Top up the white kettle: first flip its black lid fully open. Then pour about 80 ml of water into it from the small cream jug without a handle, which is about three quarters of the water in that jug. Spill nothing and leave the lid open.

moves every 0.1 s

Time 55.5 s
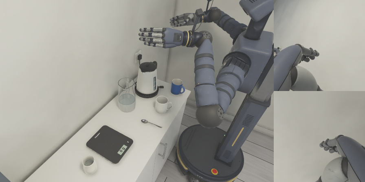C540 R562598530415521452455514588096t515488623i521606624m504606625r487607622l472604602e643607600 L514575433416518551554537576096t515512623i521394624m504394625r487393622l472396602e566622361

Rt500501500i500499500m500499500r500499500
R498502499501500499500t500509501i500491501m500491500r500491500l500493504
R496505498503499498500t500512501i500487501m500488500r500488500l500491505
R492510497505498496500t500515501i500486501m500488500r500488500l501491504
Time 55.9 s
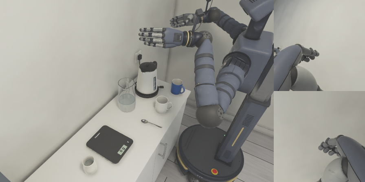C540 R561599529416524452454513588082t515498624i521594625m504596625r488596622l472597606e642607600 L514575433416518551554537576096t515512623i521394624m504394625r487393622l472396602e566622361

R488514495508498494500t500513500i500488500m500488500r500488500l501490504
R483519493511497491500t500512500i500489500m500488500r500488500l500492502
R480523491513496490500t500513500i500489500m500488500r500488500l500487502
R478524491513496489500t500501500i500495500r500493500l500492500
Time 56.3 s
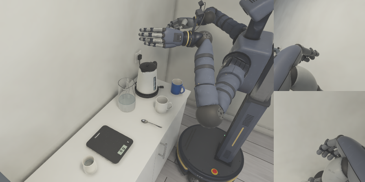C540 R553609526422543454451504587052t515514624i521580626m504582625r488582622l472583610e636606597 L513575433416518551554537576096t515512623i521394624m504394625r487393622l472396602e566622361

R478525491514496489500t500509500i500496500m500499500r500495500l500494500
R478525491514496489500t500502500i500496500m500496500r500496500
R477525490514496489500t500503500m500495500r500496500l500497500
R477526490514496489500t500505499i500496499m500497499
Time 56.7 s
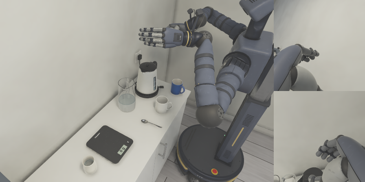C540 R543621522434564461445495584045t515517625i521576626m504577625r488577622l472579609e627604591 L514575433416518551554537576096t515512623i521394624m504394625r487393622l472396602e566622361

R477526490514496489500t501517497i500490498m500496499
R478526490514497489500t500504500i500498500m500499500
R478525490515497489500t500495501i500503501
R477525490515496489500i500506501
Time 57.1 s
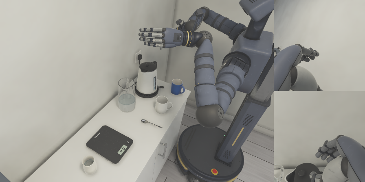C540 R534633518449582474439487578039t515521624i521574625m504575625r488576622l472578609e616601582 L514575433416518551554537576096t515512623i521394624m504394625r487393622l472396602e566622361

R477526489514496489500
R479525490513496490500
R481522491512497491500
R484519493510497492500
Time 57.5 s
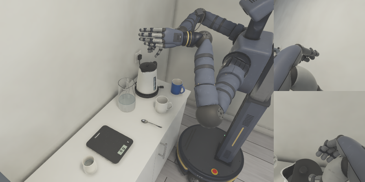C540 R525644515464592488433483572043t515518625i521576625m504575625r488576622l472578609e607601570 L513575433416518551554537576096t515512623i521394624m504394625r487393622l472396602e566622361

R487515494508498494500
R491511495506498496500
R494508497504499497500
R497504499502500498500
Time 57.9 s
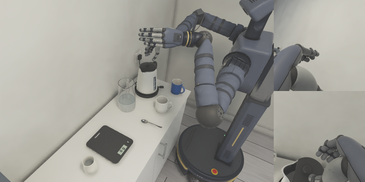C540 R522649513470595495430482569043t515518625i521576625m504575625r488576622l472578609e603601564 L513575433416518551554537576096t515512623i521394624m504394625r487393622l472396602e566622361

hold
hold
hold
hold
R499506499
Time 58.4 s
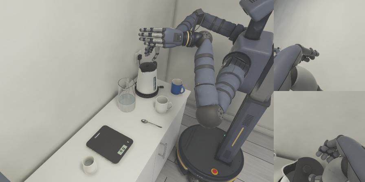C540 R522649513470595495430481569043t515518625i521576625m504575625r488576622l472578609e602601563 L513575433416518551554537576096t515512623i521394624m504394625r487393622l472396602e566622361

R498512499
R496519499
R494523498
R493523498
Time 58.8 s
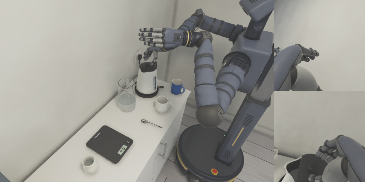C540 R520658512470595495430482569043t515518625i521576625m504575625r488576622l472578609e601605562 L513575433416518551554537576096t515512623i521394624m504394625r487393622l472396602e566622361

R494519500
R495513501
R497508500
R499504500
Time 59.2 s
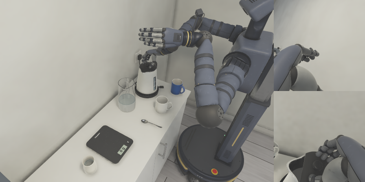C540 R518663512470595495430482569043t515518625i521576625m504575625r488576622l472578609e599609560 L513575433416518551554537576096t515512623i521394624m504394625r487393622l472396602e566622361

hold
hold
Rt500510500i500491500m500492500r500491500l500492500
Rt500513500i500488500m500488500r500488500l500488500
Rt500513500i500487500m500488500r500488500l500488500
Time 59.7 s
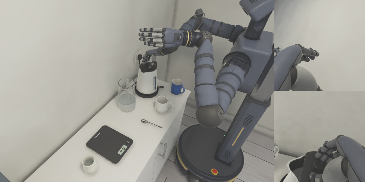C540 R518663512470595495430482569028t515525625i521568626m504569625r488569622l472571609e599609561 L514575433416518551554537576096t515512623i521394624m504394625r487393622l472396602e566622361

Rt500503500i500497500m500498500r500494500l500494500
Rt500506498i500496499m500499499r500494500l500494500
Rt500511497i500495498m500499499
Rt501514496i500492498m500496499
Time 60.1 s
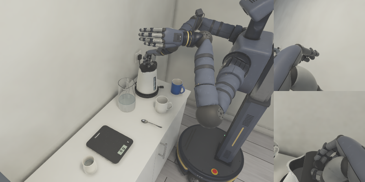C540 R518663512470595495430482569018t515531624i521563625m504564625r488561622l472563609e599609560 L513575433416518551554537576096t515512623i521394624m504394625r487393622l472396602e566622361

Rt501513496
Rt501513496i499492498m500496499r500499500l500499500
Rt501513496i499491497
Rt501514496r500499500l500499500
Rm500496499r500499500
Rt502515495i499491497
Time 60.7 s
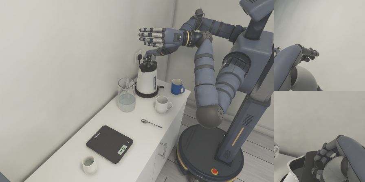C540 R518663512470595495430481569015t515533624i521562625m504563625r488558622l472560609e599609560 L513575433416518551554537576096t515512623i521394624m504394625r487393622l472396602e566622361

R500498502499499501500
R501496503497499502500
R502492504494500503500
R504489507492500505500
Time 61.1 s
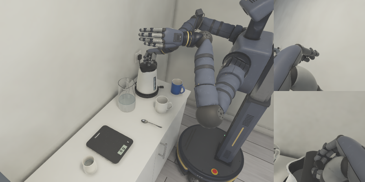C540 R518661513467594491430483569014t515533624i521562625m504562625r488558622l472560609e601609563 L513575433416518551554537576096t515512623i521394624m504394625r487393622l472396602e566622361

R505486510490500506500
R507484513487500508500
R509484516485500509500
R511486519485500509500
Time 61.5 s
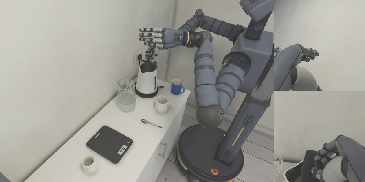C540 R521653518455585472432488572014t516534624i521562625m503563625r488558622l472560609e608610575 L513575433416518551554537576096t515512623i521394624m504394625r487393622l472396602e566622361

R512488520485500509500t500514496m501495498
R512491520486500508500
R511495519487500507500
R511497518488501507500
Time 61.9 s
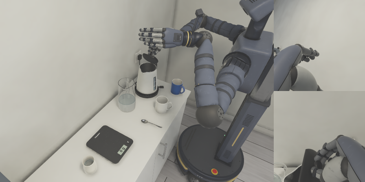C540 R526649525446571456433495574013t517534624i521562625m504562625r488558622l472560609e620616587 L514575433416518551554537576096t515512623i521394624m504394625r487393622l472396602e566622361

R510499517490501506500
R508501515492500505500t498513495
R506502512493500504500
R505503510494500503500
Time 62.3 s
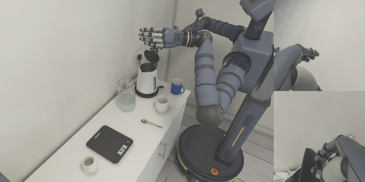C540 R529648530441561448433499574013t517534623i521562625m504563625r488558622l472560609e629622594 L514575433416518551554537576096t515512623i521394624m504394625r487393622l472396602e566622361

R504503508496500502500t497513496m500495497
R503503506497500502500
hold
R501502502
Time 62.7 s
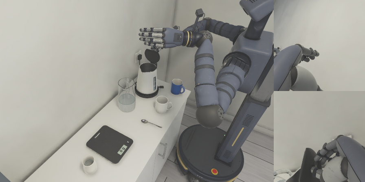C540 R530649532439557445433500574013t517534624i521562625m504562624r488558622l472560609e632624596 L514575433416518551554537576096t515512623i521394624m504394625r487393622l472396602e566622361

R500502501
Rt496513496
hold
Rt498506498i500496499m500497499
Rt500500499i500500501m500499500
Rt500498500i500502500m500502500r500502500l500502500
R500502501t500497500i500503500m500503500r500503500l500503500
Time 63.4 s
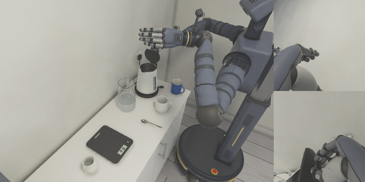C540 R530649532439557445433500574016t519532623i521563625m504563624r488559622l472561609e632624596 L514575433416518551554537576096t515512623i521394624m504394625r487393622l472396602e566622361

Rt499496500i500504499m500505500r500505500l500505500
Rt498494501i500504500r500509500l500508500
Rt496493501i500503500m500503500r500509500l500509500
Rt495492501i500502500
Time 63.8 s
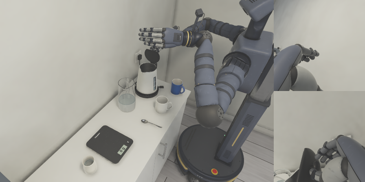C540 R530649532439558445433500574025t518527624i521567625m504568625r488568622l472570609e633624596 L514575433416518551554537576096t515512623i521394624m504394625r487393622l472396602e566622361

Rt494492501m500501501
Rt497497500i500501500
Rt500501500
Rl501500500
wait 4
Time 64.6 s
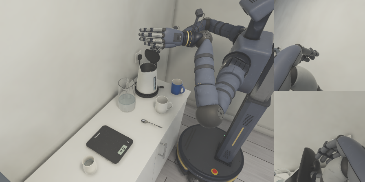C540 R530649532439558445433500574029t514524624i521568625m504568626r488570622l473572609e632624596 L513575433416518551554537576096t515512623i521394624m504394625r487393622l472396602e566622361

R503496503 L498505497500499499500t500496501i500505501m500505500r500505500l500503502
R507493507 L495511493501498498500
R513488513501500499500 L492520489501496496500i500506501m500505500r500505500l500503502
R516485517502500498500 L489526485502495495500t500496501i500502500m500501500r500504500l500503502
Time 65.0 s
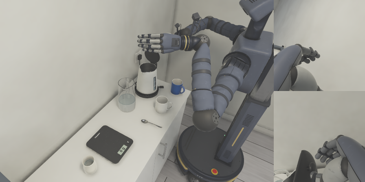C540 R534645536440559446433500574029t515524624i521568625m504568626r488570622l473572609e636622598 L511582429415521548552534578093t515508624i521401626m504399625r488399622l472399604e565629363

R515485519507500496500 L486533480502494493500t500490502i500504501m500502500
R512487520512500493500 L483539477502492492500t500496501i500501500m500501500e506545509
R509490517513500491500 L481542475503491492500t500493501i500504501m500503500e511541508
R507493516513500491500 L481542475503492492500t500504499i500498499m500501500e514538509
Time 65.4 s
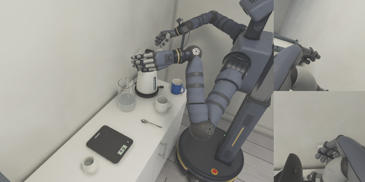C540 R539641544447573457433495574029t515524624i521568625m504568626r488570622l473572609e641613600 L503599419413529539547525585083t515500626i521404626m504401625r488401622l472401605e567648367

R505494514513500492500 L482541476503492492500t500499500i500501500m500502500e516534507
R504495512511500494500 L482541476502492492500t500504499i500498499m500501500e518527505
R503496509509500495500 L482541475502492492500m499500500
R503497507507500496500 L482541475503492492500m500499500
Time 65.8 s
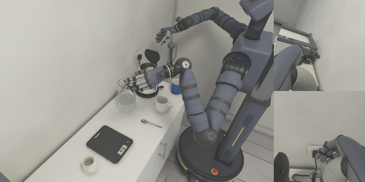C540 R541639550454583469432489573029t515524624i521568625m504568626r488570622l473572609e641606600 L495617408413538531539516591087t515504625i521402625m504402625r488401622l472401605e575662370

R502498505505500497500 L481542475502492492500i500499500e517519504
R501499504503500498500 L481542476502493493500e517515502
L482541476502494494500e516514503
L482541475502494494500e515514504
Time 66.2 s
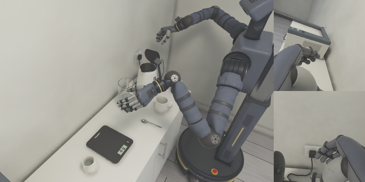C540 R541639551456585472432488572029t515524624i521568625m504568626r488570622l473572609e641604599 L487636397415546524531510594088t515505625i521401625m504401625r488401622l472401605e582670371

L482541475502494495500e513512504
L482542475501495495500e511510503
L481542475501496496500e510509503
R500499500 L482542475501496496500e508507504
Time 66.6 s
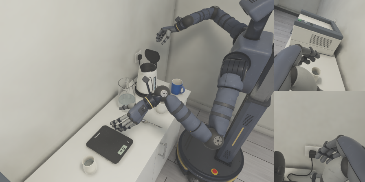C540 R541639551456585472432488572029t515524624i521568625m504568626r488570622l473572609e641604599 L479655386417552519525506597088t515505625i521401625m504401625r488401622l472401605e587674373

L482542475501496496500e505506504
L482542475501496497500e503505504
L482541475501497498500e501504504
L482541475501497497500e498503505
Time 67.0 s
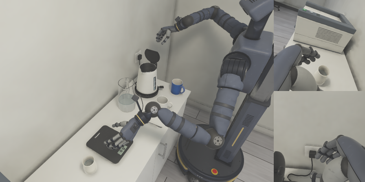C540 R541639551455585472432488572029t515524624i521568625m504568626r488570622l473572609e641604599 L471673374418556516521503598088t515505625i521401625m504401625r488401622l472401605e589676375

L481541475501497497500e494503506
L482540476501497498500e492502506
L483537478501497498500e490501506
L485533480501498498500
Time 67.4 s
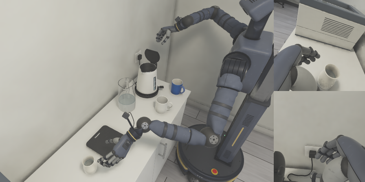C540 R541639551456585472432488572029t515524624i521568625m504568626r488570622l473572609e641604599 L463691364420559513517501599088t515505625i521401625m504401625r488401622l472401605e586677377

L488526483500498498500
L491521487500498499500
L493514491
L495509495500499499500
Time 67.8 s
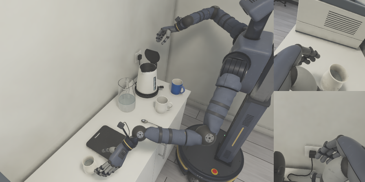C540 R541639551456585472432488572029t515524624i521568625m504568626r488570622l473572609e641604599 L460699359421560512515500599088t515505625i521401625m504401625r488401622l472401605e582678380

L498504497
hold
hold
hold
hold
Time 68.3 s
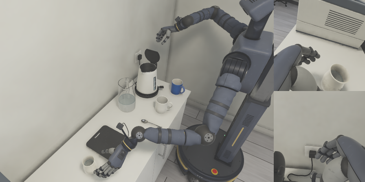C540 R541639551456585472432488572029t515524624i521568625m504568626r488570622l473572609e641604599 L459700358421560512515500599088t515505625i521401625m504401625r488401622l472401605e581677380

L496503501
L491507501
L485511501
L481514502
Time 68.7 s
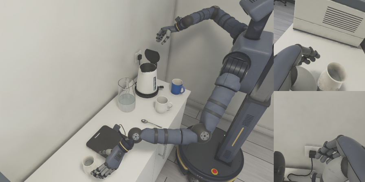C540 R541639551455585472432488572029t515524624i521568625m504568626r488570622l473572609e641604599 L454704359421560512515500599088t515505625i521401625m504401625r488401622l472401605e577677383

L480516502
L480516503
L483513503
L487510503
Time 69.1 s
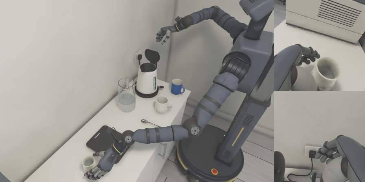C540 R541639551456585472432488572029t515524624i521568625m504568626r488570622l473572609e641604599 L446710360421560512515500599088t515505625i521401625m504401625r488401622l472401605e568675389

L491507501
L494504501
hold
hold
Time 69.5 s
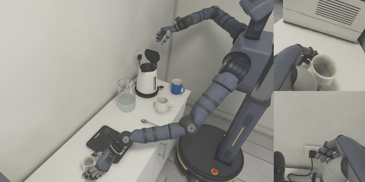C540 R541639551456585472432488572029t515524624i521568625m504568626r488570622l473572609e641604599 L444712360421560512515500599088t515505625i521401625m504401625r488401622l472401605e564674392

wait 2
Lt500497500i500505500m500504500r500504500l500501501
Lt500489500i500512500m500512500r500512500l501508503
L500500500t500489500i500512500m500512500r500512500l501509504
Lt500490500i500512500m500512500r500512500l500512503
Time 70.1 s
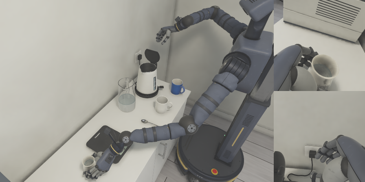C540 R541639551456585472432488572029t515524624i521568625m504568626r488570622l473572609e641604599 L444712360421560512515500599068t515495625i521412625m504411625r488411622l473409609e564674392

Lt500490500i500512500m500512500r500512500l500512500
Lt500490500i500512500m500512500r500512500l500510500
Lt500501500i500499500m500500499r500505500l500504499
Lt500491499i500501499m500500499r500501500
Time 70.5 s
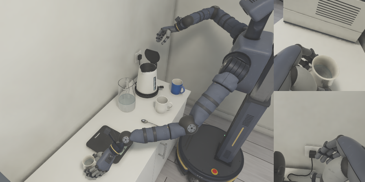C540 R541639551456585472432488572029t515524624i521568625m504568626r488570622l473572609e641604599 L444712360421560512515500599057t515493625i521421626m504419626r487423622l473422609e564674392

L500500500t500481498i500505499m500501499
Lt501476497i500511499m500505499r500502500l500499500
Lm500506499
Lt500476496i499515498m500510499l500503500
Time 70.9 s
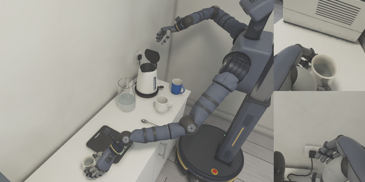C540 R541639551456585472432488572029t515524624i521568625m504568626r488570622l473572609e641604599 L444712360421560512515500599055t516489624i521420625m504417625r487421622l473421609e564674392

hold
Li499514498
Lr501504499
L500499500
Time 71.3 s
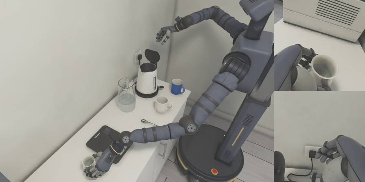C540 R541639551456585472432488572029t515524624i521568625m504568626r488570622l473572609e641604599 L444712360421560511515500599055t516490624i521421625m504418625r487422622l473424609e564674392

L500494500501501500500e502497493
L500487500501502501500
L501476501500503501500
L503468505500504500500
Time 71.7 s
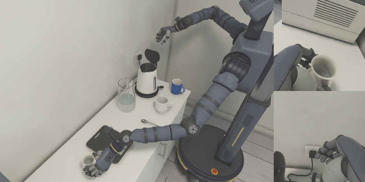C540 R541639551456585472432488572029t515524624i521568625m504568626r488570622l473572609e641604599 L444707360421560514517500599055t515490624i521421625m504419625r488422622l473424609e566673389

L507465516499508500500
L512467528499511501500
L515468535499513501500e521498479
L516469539498513501500e518495479
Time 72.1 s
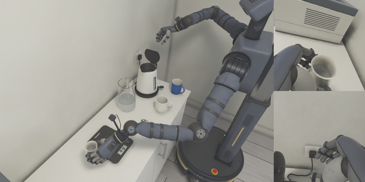C540 R541639551456585472432488572029t515524624i521568625m504568626r488570622l473572609e641604599 L448693371424560524531501595055t515490624i521421625m504419625r488422622l473424609e573673381

L517469540498513501500
L517471541499514501500
L517473542499514500500
L517474542498514500500e507492488
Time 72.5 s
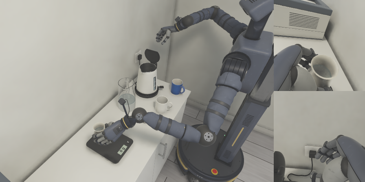C540 R541639551456585472432488572029t515524624i521568625m504568626r488570622l473572609e641604599 L456681390429560537549504587055t515490624i521421625m504419625r488422622l473424609e579671374

L517475543498514501500e505491488
L518476544499514501500e503491490
L518477544499514501500e501491493
L518478544499514501500e498491494
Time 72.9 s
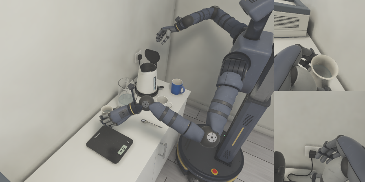C540 R541639551456585472432488572029t515524624i521568625m504568626r488570622l473572609e641604599 L464670409437560549566507575055t515490624i521421625m504419625r488422622l473424609e580667370

L518479545499514501500e495491495
L518480545498514501500e493490496
L518480545498513501500e490489498
L518480545499513500500e488488499
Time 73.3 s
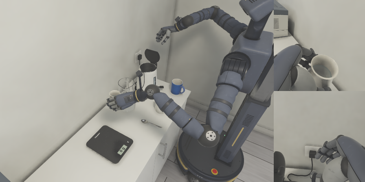C540 R541639551456585472432488572029t515524624i521568625m504568626r488570622l473572609e641604599 L472662429447561559579510561055t515490624i521421625m504419625r488422622l473424609e577663369

L518481545499514500500e486488500
L518481545499514501500e485488502
L518482546499514501500e483489505
L519483546498514501500e481490508
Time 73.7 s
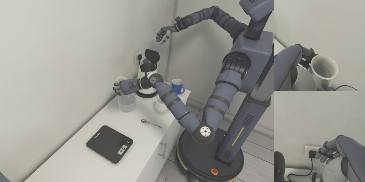C540 R541639551456585472432488572029t515524624i521568625m504568626r488570622l473572609e641604599 L480654449460562567590511543054t515490624i521421625m504419625r488422622l473424609e571658370

L519485546498513501500e479493512
L519487547499513500500
L518490548499514500500
L519492549498514501500
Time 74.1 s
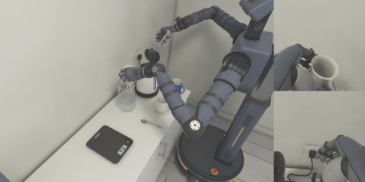C540 R541639551456585472432488572029t515524624i521568625m504568626r488570622l473572609e641604599 L489649470474564572596513524055t515490624i521421625m504419625r488422622l473424609e561657377

L520495548498513503500
L521498548497512504500
L521502546495510506500
L521505543494508508500
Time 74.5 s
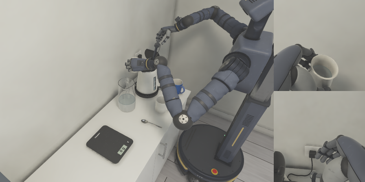C540 R541639551456585472432488572029t515524624i521568625m504568626r488570622l473572609e641604599 L498649491483567572598519506055t515490624i521421625m504419625r488422622l473424609e554662391

L520507537494506509500
L517507532495505509500e496509523
L514507526496504508500e497507518
L512506520496503506500
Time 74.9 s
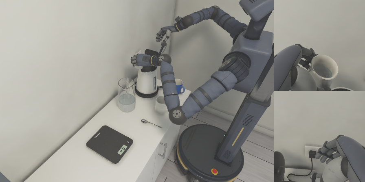C540 R541639551456585472432488572029t515524624i521568625m504568626r488570622l473572609e641604599 L505652506479570568595532496055t515490624i521421625m504419625r488422622l473424609e552667402

L509504514497502504500
L506501509499501503500
L503501504
hold
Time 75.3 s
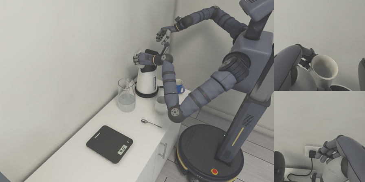C540 R541639551456585472432488572029t515524624i521568625m504568626r488570622l473572609e641604599 L508654510477571567593536493055t515490624i521422625m504419625r488422622l473424609e552669406

hold
L500499499499500500500
hold
hold
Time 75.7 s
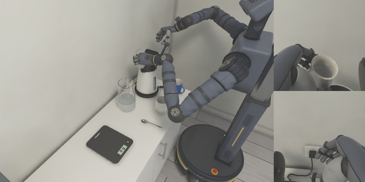C540 R541639551456585472432488572029t515524624i521568625m504568626r488570622l473572609e641604599 L508654510477572566593536493055t515490624i521422625m504419625r488422622l473424609e552669406

L500499500499500502500
L500499499497500504500
L500500499495499507500
L500500499493498509500
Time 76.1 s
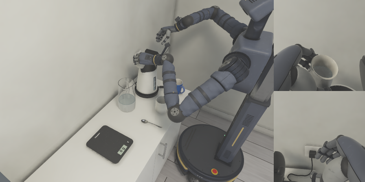C540 R541639551456585472432488572029t515524624i521568625m504568626r488570622l473572609e641604599 L508654510472573563591541492055t515490624i521422625m504419625r488422622l473424609e551668406

L500499500491498512500
L500500500489499514500
L501501500490499515500
L501502500491500515500
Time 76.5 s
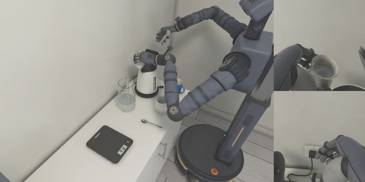C540 R541639551456585472432488572029t515524624i521568625m504568626r488570622l473572609e641604599 L507655509456574551581557487055t515490624i521422625m504419625r488422622l473424609e551668408

L502502500492500515500e501499497
L502502500493500514500
L502502501494500511500
L501503501495500510500
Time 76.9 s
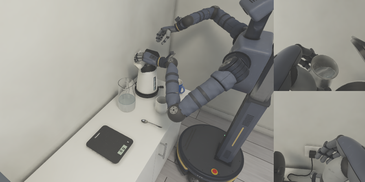C540 R541639551456585472432488572029t515524624i521568625m504568626r488570622l473572609e641604599 L507656509442569543568570480055t515490624i521422625m504419625r488422621l473424609e551668407

L501502501495500509500
L502502500495500509500t499475496m501508498r500503500
L502502501495500509500
L502502501495500509500
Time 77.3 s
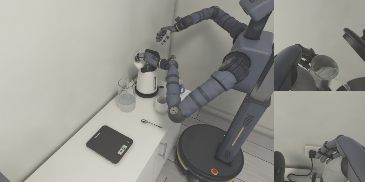C540 R541639551456585472432488572029t515524624i521568625m504568626r488570622l473572609e641604599 L507657509432563538558577474055t515490624i521422625m504419625r487422622l473424609e552669406

L502502501495500509500
L503502501495500509500
L503501501496500509500
L503501501496500509500e499498498
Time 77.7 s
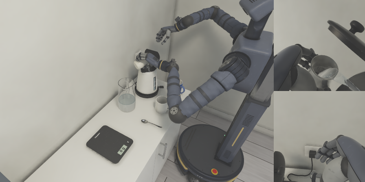C540 R541639551456585472432488572029t515524624i521568625m504568626r488570622l473572609e641604599 L508657510424556534547583468055t514490624i521422625m504419625r487422622l473424609e553671406

L502501501495500509500
L502500501495500509500t501475497
L503500501495501508500
L503500501496501507500
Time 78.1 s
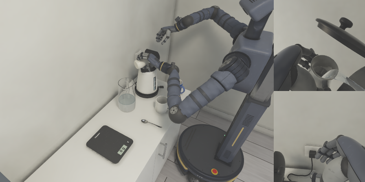C540 R541639551456585472432488572029t515524624i521568625m504568626r488570622l473572609e641604599 L508657510418548530535585462055t515490624i521422625m504419625r487422622l473424609e553670406

L502500501497500506500
L501500500498500504500
L501499500499500502500
hold
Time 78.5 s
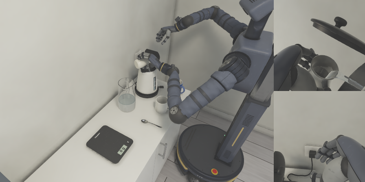C540 R541639551456585472432488572029t515524624i521568625m504568626r488570622l473572609e641604599 L509657510415543529530586459055t515490624i521422625m504419625r487422622l473424609e553670405

hold
hold
hold
hold
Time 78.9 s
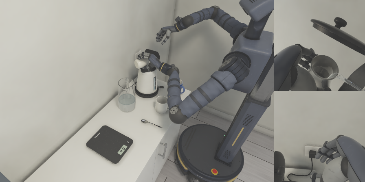C540 R541639551456585472432488572029t515524624i521568625m504568626r488570622l473572609e641604599 L509657510415543529530586459055t515490624i521422625m504419625r487422622l473424609e553670406

hold
hold
L499500499502500497500
L498499499503500494500
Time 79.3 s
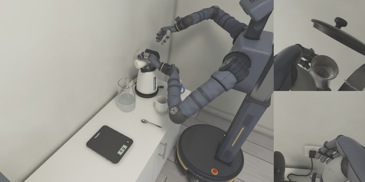C540 R541639551456585472432488572029t515524624i521568625m504568626r488570622l473572609e641604599 L509657510415544529531586460055t515490624i521422625m504419625r487422622l473424609e553670405

L498499498505500490500
L497498498507500486500
L496497498508500484500t502474496i499512498
L497496498509500484500
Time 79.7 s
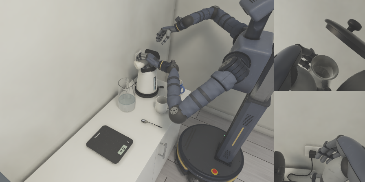C540 R541639551456585472432488572029t515524624i521568625m504568626r488570622l473572609e641604599 L507657509425557534548582468055t515490624i521422625m504419625r487422622l473424609e553670406

L497495498509499484500
L497495498508499484500e495495501
L498495498508500485500e495494500
L498495498509500484500e496496500
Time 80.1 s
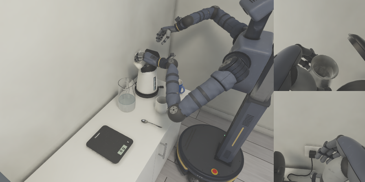C540 R541639551456585472432488572029t515524624i521568625m504568626r488570622l473572609e641604599 L507656509440568542567572479055t516490624i521422625m504419625r487422622l473424609e551668407

L499495499509500484500
L499495499508500485500
L500497500507500486500
L500498500506500488500
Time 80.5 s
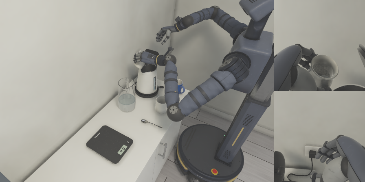C540 R541639551456585472432488572029t515524624i521568625m504568626r488570622l473572609e641604599 L507654509457574551582556487055t516490624i521422625m504419625r487422622l473424609e551668407

L500499499504500492500
L500499499503500495500
hold
Lt500475496i500512498r500503499
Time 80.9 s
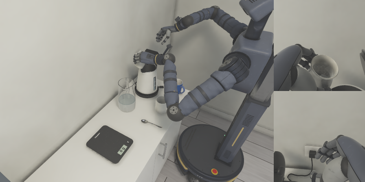C540 R541639551456585472432488572029t515524624i521568625m504568626r488570622l473572609e641604599 L507654509464575555586549489055t516490624i521422625m504419625r487422622l473424609e551668408

hold
hold
hold
hold
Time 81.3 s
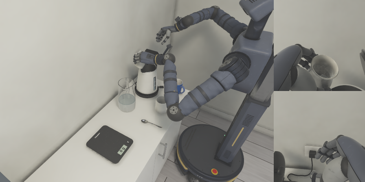C540 R541639551456585472432488572029t515524624i521568625m504568626r488570622l473572609e641604599 L507654509464575555586550489055t515490624i521422625m504419625r487422621l473424609e551668408

hold
L498498496501499498500
L496496492503499496500
L493495486504498493500
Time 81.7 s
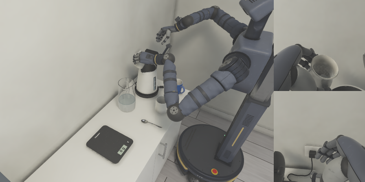C540 R541639551456585472432488572029t515524624i521568625m504568626r488570622l473572609e641604599 L506654508465575556588547491055t515490624i521422625m504419625r487422621l473424609e551667406

L490494481506498490500
L487492476508497488500e501489479
L485491472509496486500
L483491466509495486500
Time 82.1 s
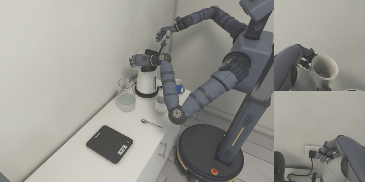C540 R541639551456585472432488572029t515524624i521568625m504568626r488570622l473572609e641604599 L501651498476574563595531500054t515490624i521422625m504419625r487422621l473424609e551663398

L482492461509493487500
L481495456507491490500
L480499453506489493500
L480502452504488496500e516487467
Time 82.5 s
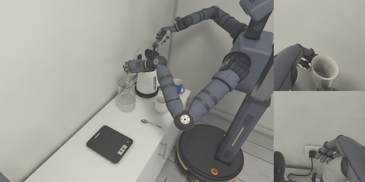C540 R541639551456585472432488572029t515524624i521568625m504568626r488570622l473572609e641604599 L493649479479569569598515515054t515490624i521422625m504419625r487422621l473424609e556659385

L481504452502487498500e517486469
L482507453501487499500
L483510453501487499500
L483513453502487499500
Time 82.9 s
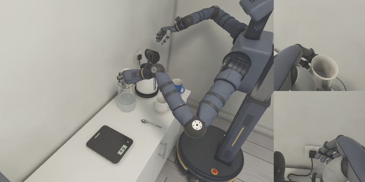C540 R541639551456585472432488572029t515524624i521568625m504568626r488570622l473572609e641604599 L484652459467568566593512534054t515490624i521422625m504419625r487422621l473424609e564654373

L482514454502487500500
L482516455501486500500
L482517455501486499500e515508493
L483518456501487499500e514508495
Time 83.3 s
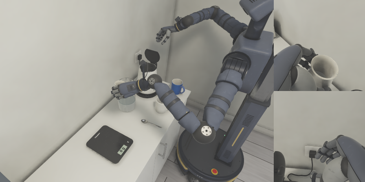C540 R541639551456585472432488572029t515524624i521568625m504568626r488570622l473572609e641604599 L476658438455567560585510552054t515490624i521422625m504419625r487422621l473424609e572657368

L483518456501487499500e513510498
L483518455501486500500e511511500
L483519456501486500500e509510501
L483519457502487499500
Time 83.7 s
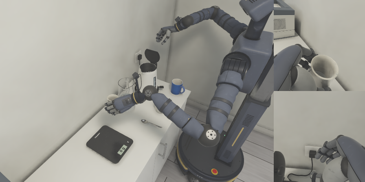C540 R541639551456585472432488572029t515524624i521568625m504568626r488570622l473572609e641604599 L468667418445566551573508568054t515490624i521422625m504419625r487422621l473424609e577661367

L483519457502487499500
L483520457501487499500
L483520457501487500500e499507505
Re500496499 L484522458501486500500e497506506
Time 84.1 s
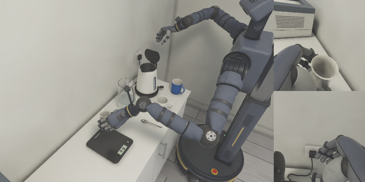C540 R541639551456585472432488572029t515524624i521568625m504568626r488570622l473572609e641604599 L460675399437565542559505581054t515490624i521422625m504419625r487422621l473424609e578665369

L484523458501486500500e495507509
L483524459502486499500e492506511
L484526461502487499500
L485526463501487500500
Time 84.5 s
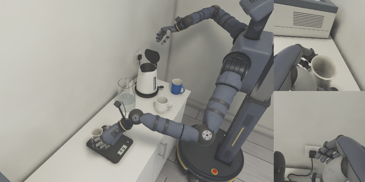C540 R541639551456585472432488572029t515524624i521568625m504568626r488570622l473572609e642603599 L452687380430565530541502591054t515490624i521422625m504419625r487422621l473424609e575667374

L486525465501488500500
L487523469501489499500
L488521472501490500500
L490521477501491500500
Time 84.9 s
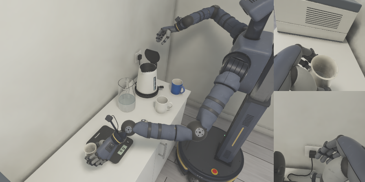C540 R541639551456585472432488572029t515524624i521568625m504568626r488570622l473572609e642603599 L446697366426565519526500597054t515490624i521422625m504419625r487422621l473424609e569669381

L493522482500492500500
L496521489500494500500e489500511
L498521496500496500500
L499517499500497500500
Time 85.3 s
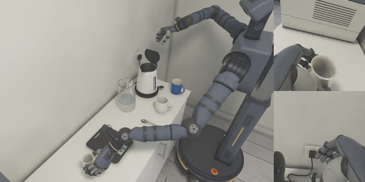C540 R541639551456585472432488572029t515524624i521568625m504568626r488570622l473572609e642603599 L444707360425565513517500599054t515490624i521422625m504419625r487422621l473424609e564670386

L500514501500498500500
L501510500
L501507500500499500500
L500503500
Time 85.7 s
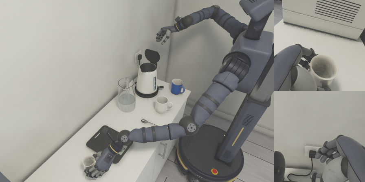C540 R541639551456585472432488572029t515524624i521568625m504568626r488570622l473572609e642603599 L444712360425565512515500599054t515490624i521422625m504419625r487422621l473424609e563671389

hold
L500502500
hold
L500500500
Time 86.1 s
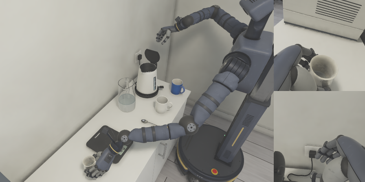C540 R541639551455585472432488572029t515524624i521568625m504568626r488570622l473572609e642603599 L444712360425565511515500599054t515490624i521422625m504419625r487422621l473424609e563671389

hold
hold
hold
L500500500
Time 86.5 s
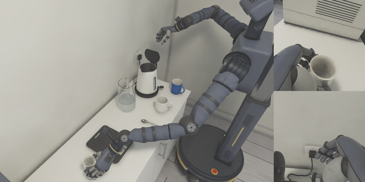C540 R541639551456585472432488572029t515524624i521568625m504568626r488570622l473572609e642603599 L444712360425565511515500599054t515490624i521422625m504419625r487422621l473424609e563671389

hold
hold
hold
Lt500476497r501503500
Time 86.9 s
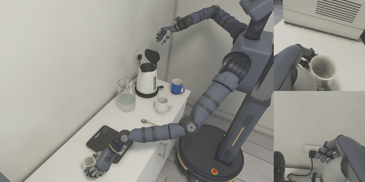C540 R541639551456585472432488572029t515524624i521568625m504568626r488570622l473572609e642603599 L444712360425565511515500599054t515490624i521422625m504419625r487422621l473424609e563671389

Lt500489499i499506499m500504499r501501500
Lt500501500i500499500m500499500r499500500
Lt500502500i500498500m500498500r500498500l500498500
Lt500502500i500497500m500497500r500497500l500496500
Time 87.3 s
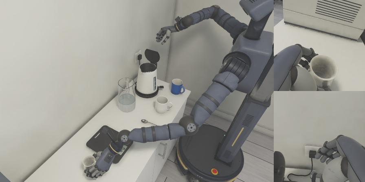C540 R541639551456585472432488572029t515524624i521568625m504568626r488570622l473572609e642603599 L444712360425565511515500599058t515492624i521420625m504417625r487421621l473424609e563671389

Lt500503500i500497500m500496500r500496500l500495500
Lt500507500i500490500m500492500r500489500l500489500
Lt500509500i500487500m500490500r500486500l500484498
Lt500506500
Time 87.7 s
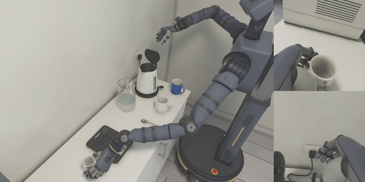C540 R541639551456585472432488572029t515524624i521568625m504568626r488570622l473572609e642603599 L444712360425565511515500599074t515499624i521410625m504409625r487410622l472410609e563671389

hold
Ll500498499
L503498500
L507495499
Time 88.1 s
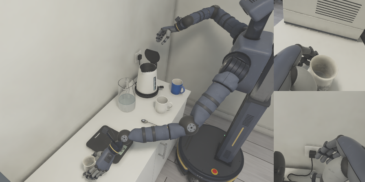C540 R541639551456585472432488572029t515524624i521568625m504568626r488570622l473572609e642603599 L444712360425565511515500599081t515502624i521406625m504406625r487405622l473405607e564671389

L514489497
L521483496
L525475496
L527468496
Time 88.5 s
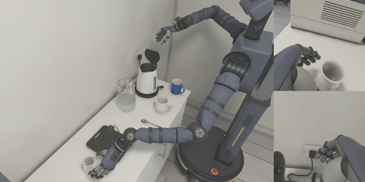C540 R541639551456585472432488572029t515524624i521568625m504568626r488570622l473572609e642603599 L453704358425565511514500599081t515502624i521406625m504405625r487405622l473406607e573673381

L524464497
L518465498e516490480
L513469498e510490484
L509474498e507492489
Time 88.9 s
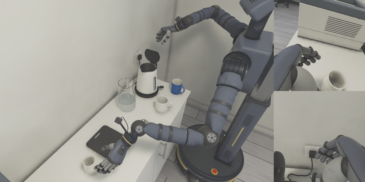C540 R541639551456585472432488572029t515524624i521568625m504568626r488570622l473572609e642603599 L461690357425565511515500599081t515502624i521406625m504405625r487405622l473406607e581670372

L506481499
L504487499
L503493500
hold
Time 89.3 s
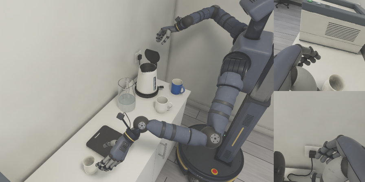C540 R541639551456585472432488572029t515524624i521568625m504568626r488570622l473572609e642603599 L463684357425565511515500599081t515502624i521406625m504405625r487405622l473406607e582668370

hold
hold
hold
hold
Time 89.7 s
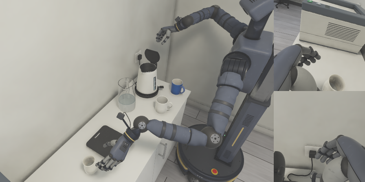C540 R541639551456585472432488572029t515524624i521568625m504568626r488570622l473572609e642603599 L463684357425565511515500599081t515502624i521406625m504405625r487405622l473406607e582668370

hold
hold
hold
hold
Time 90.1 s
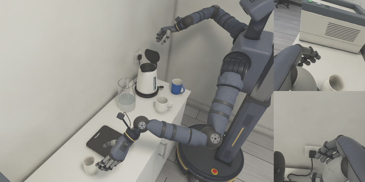C540 R541639551456585472432488572029t515524624i521568625m504568626r488570622l473572609e642603599 L463684357425565511515500599081t515502624i521406625m504405625r487405622l473406607e582668370

hold
hold
hold
hold
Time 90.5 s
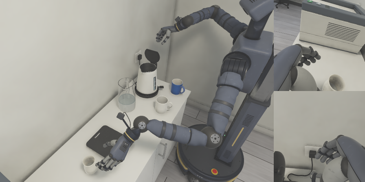C540 R541639551456585472432488572029t515524624i521568625m504568626r488570622l473572609e642603599 L463684357425565511515500599081t515502624i521406625m504405625r487405622l473406607e582668370

hold
hold
hold
hold
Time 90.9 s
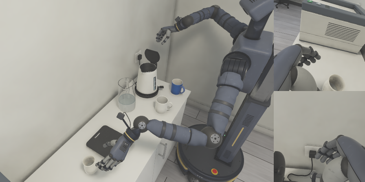C540 R541639551456585472432488572029t515524624i521568625m504568626r488570622l473572609e642603599 L463684357425565511515500599081t515502624i521406625m504405625r487405622l473406607e582668370

done
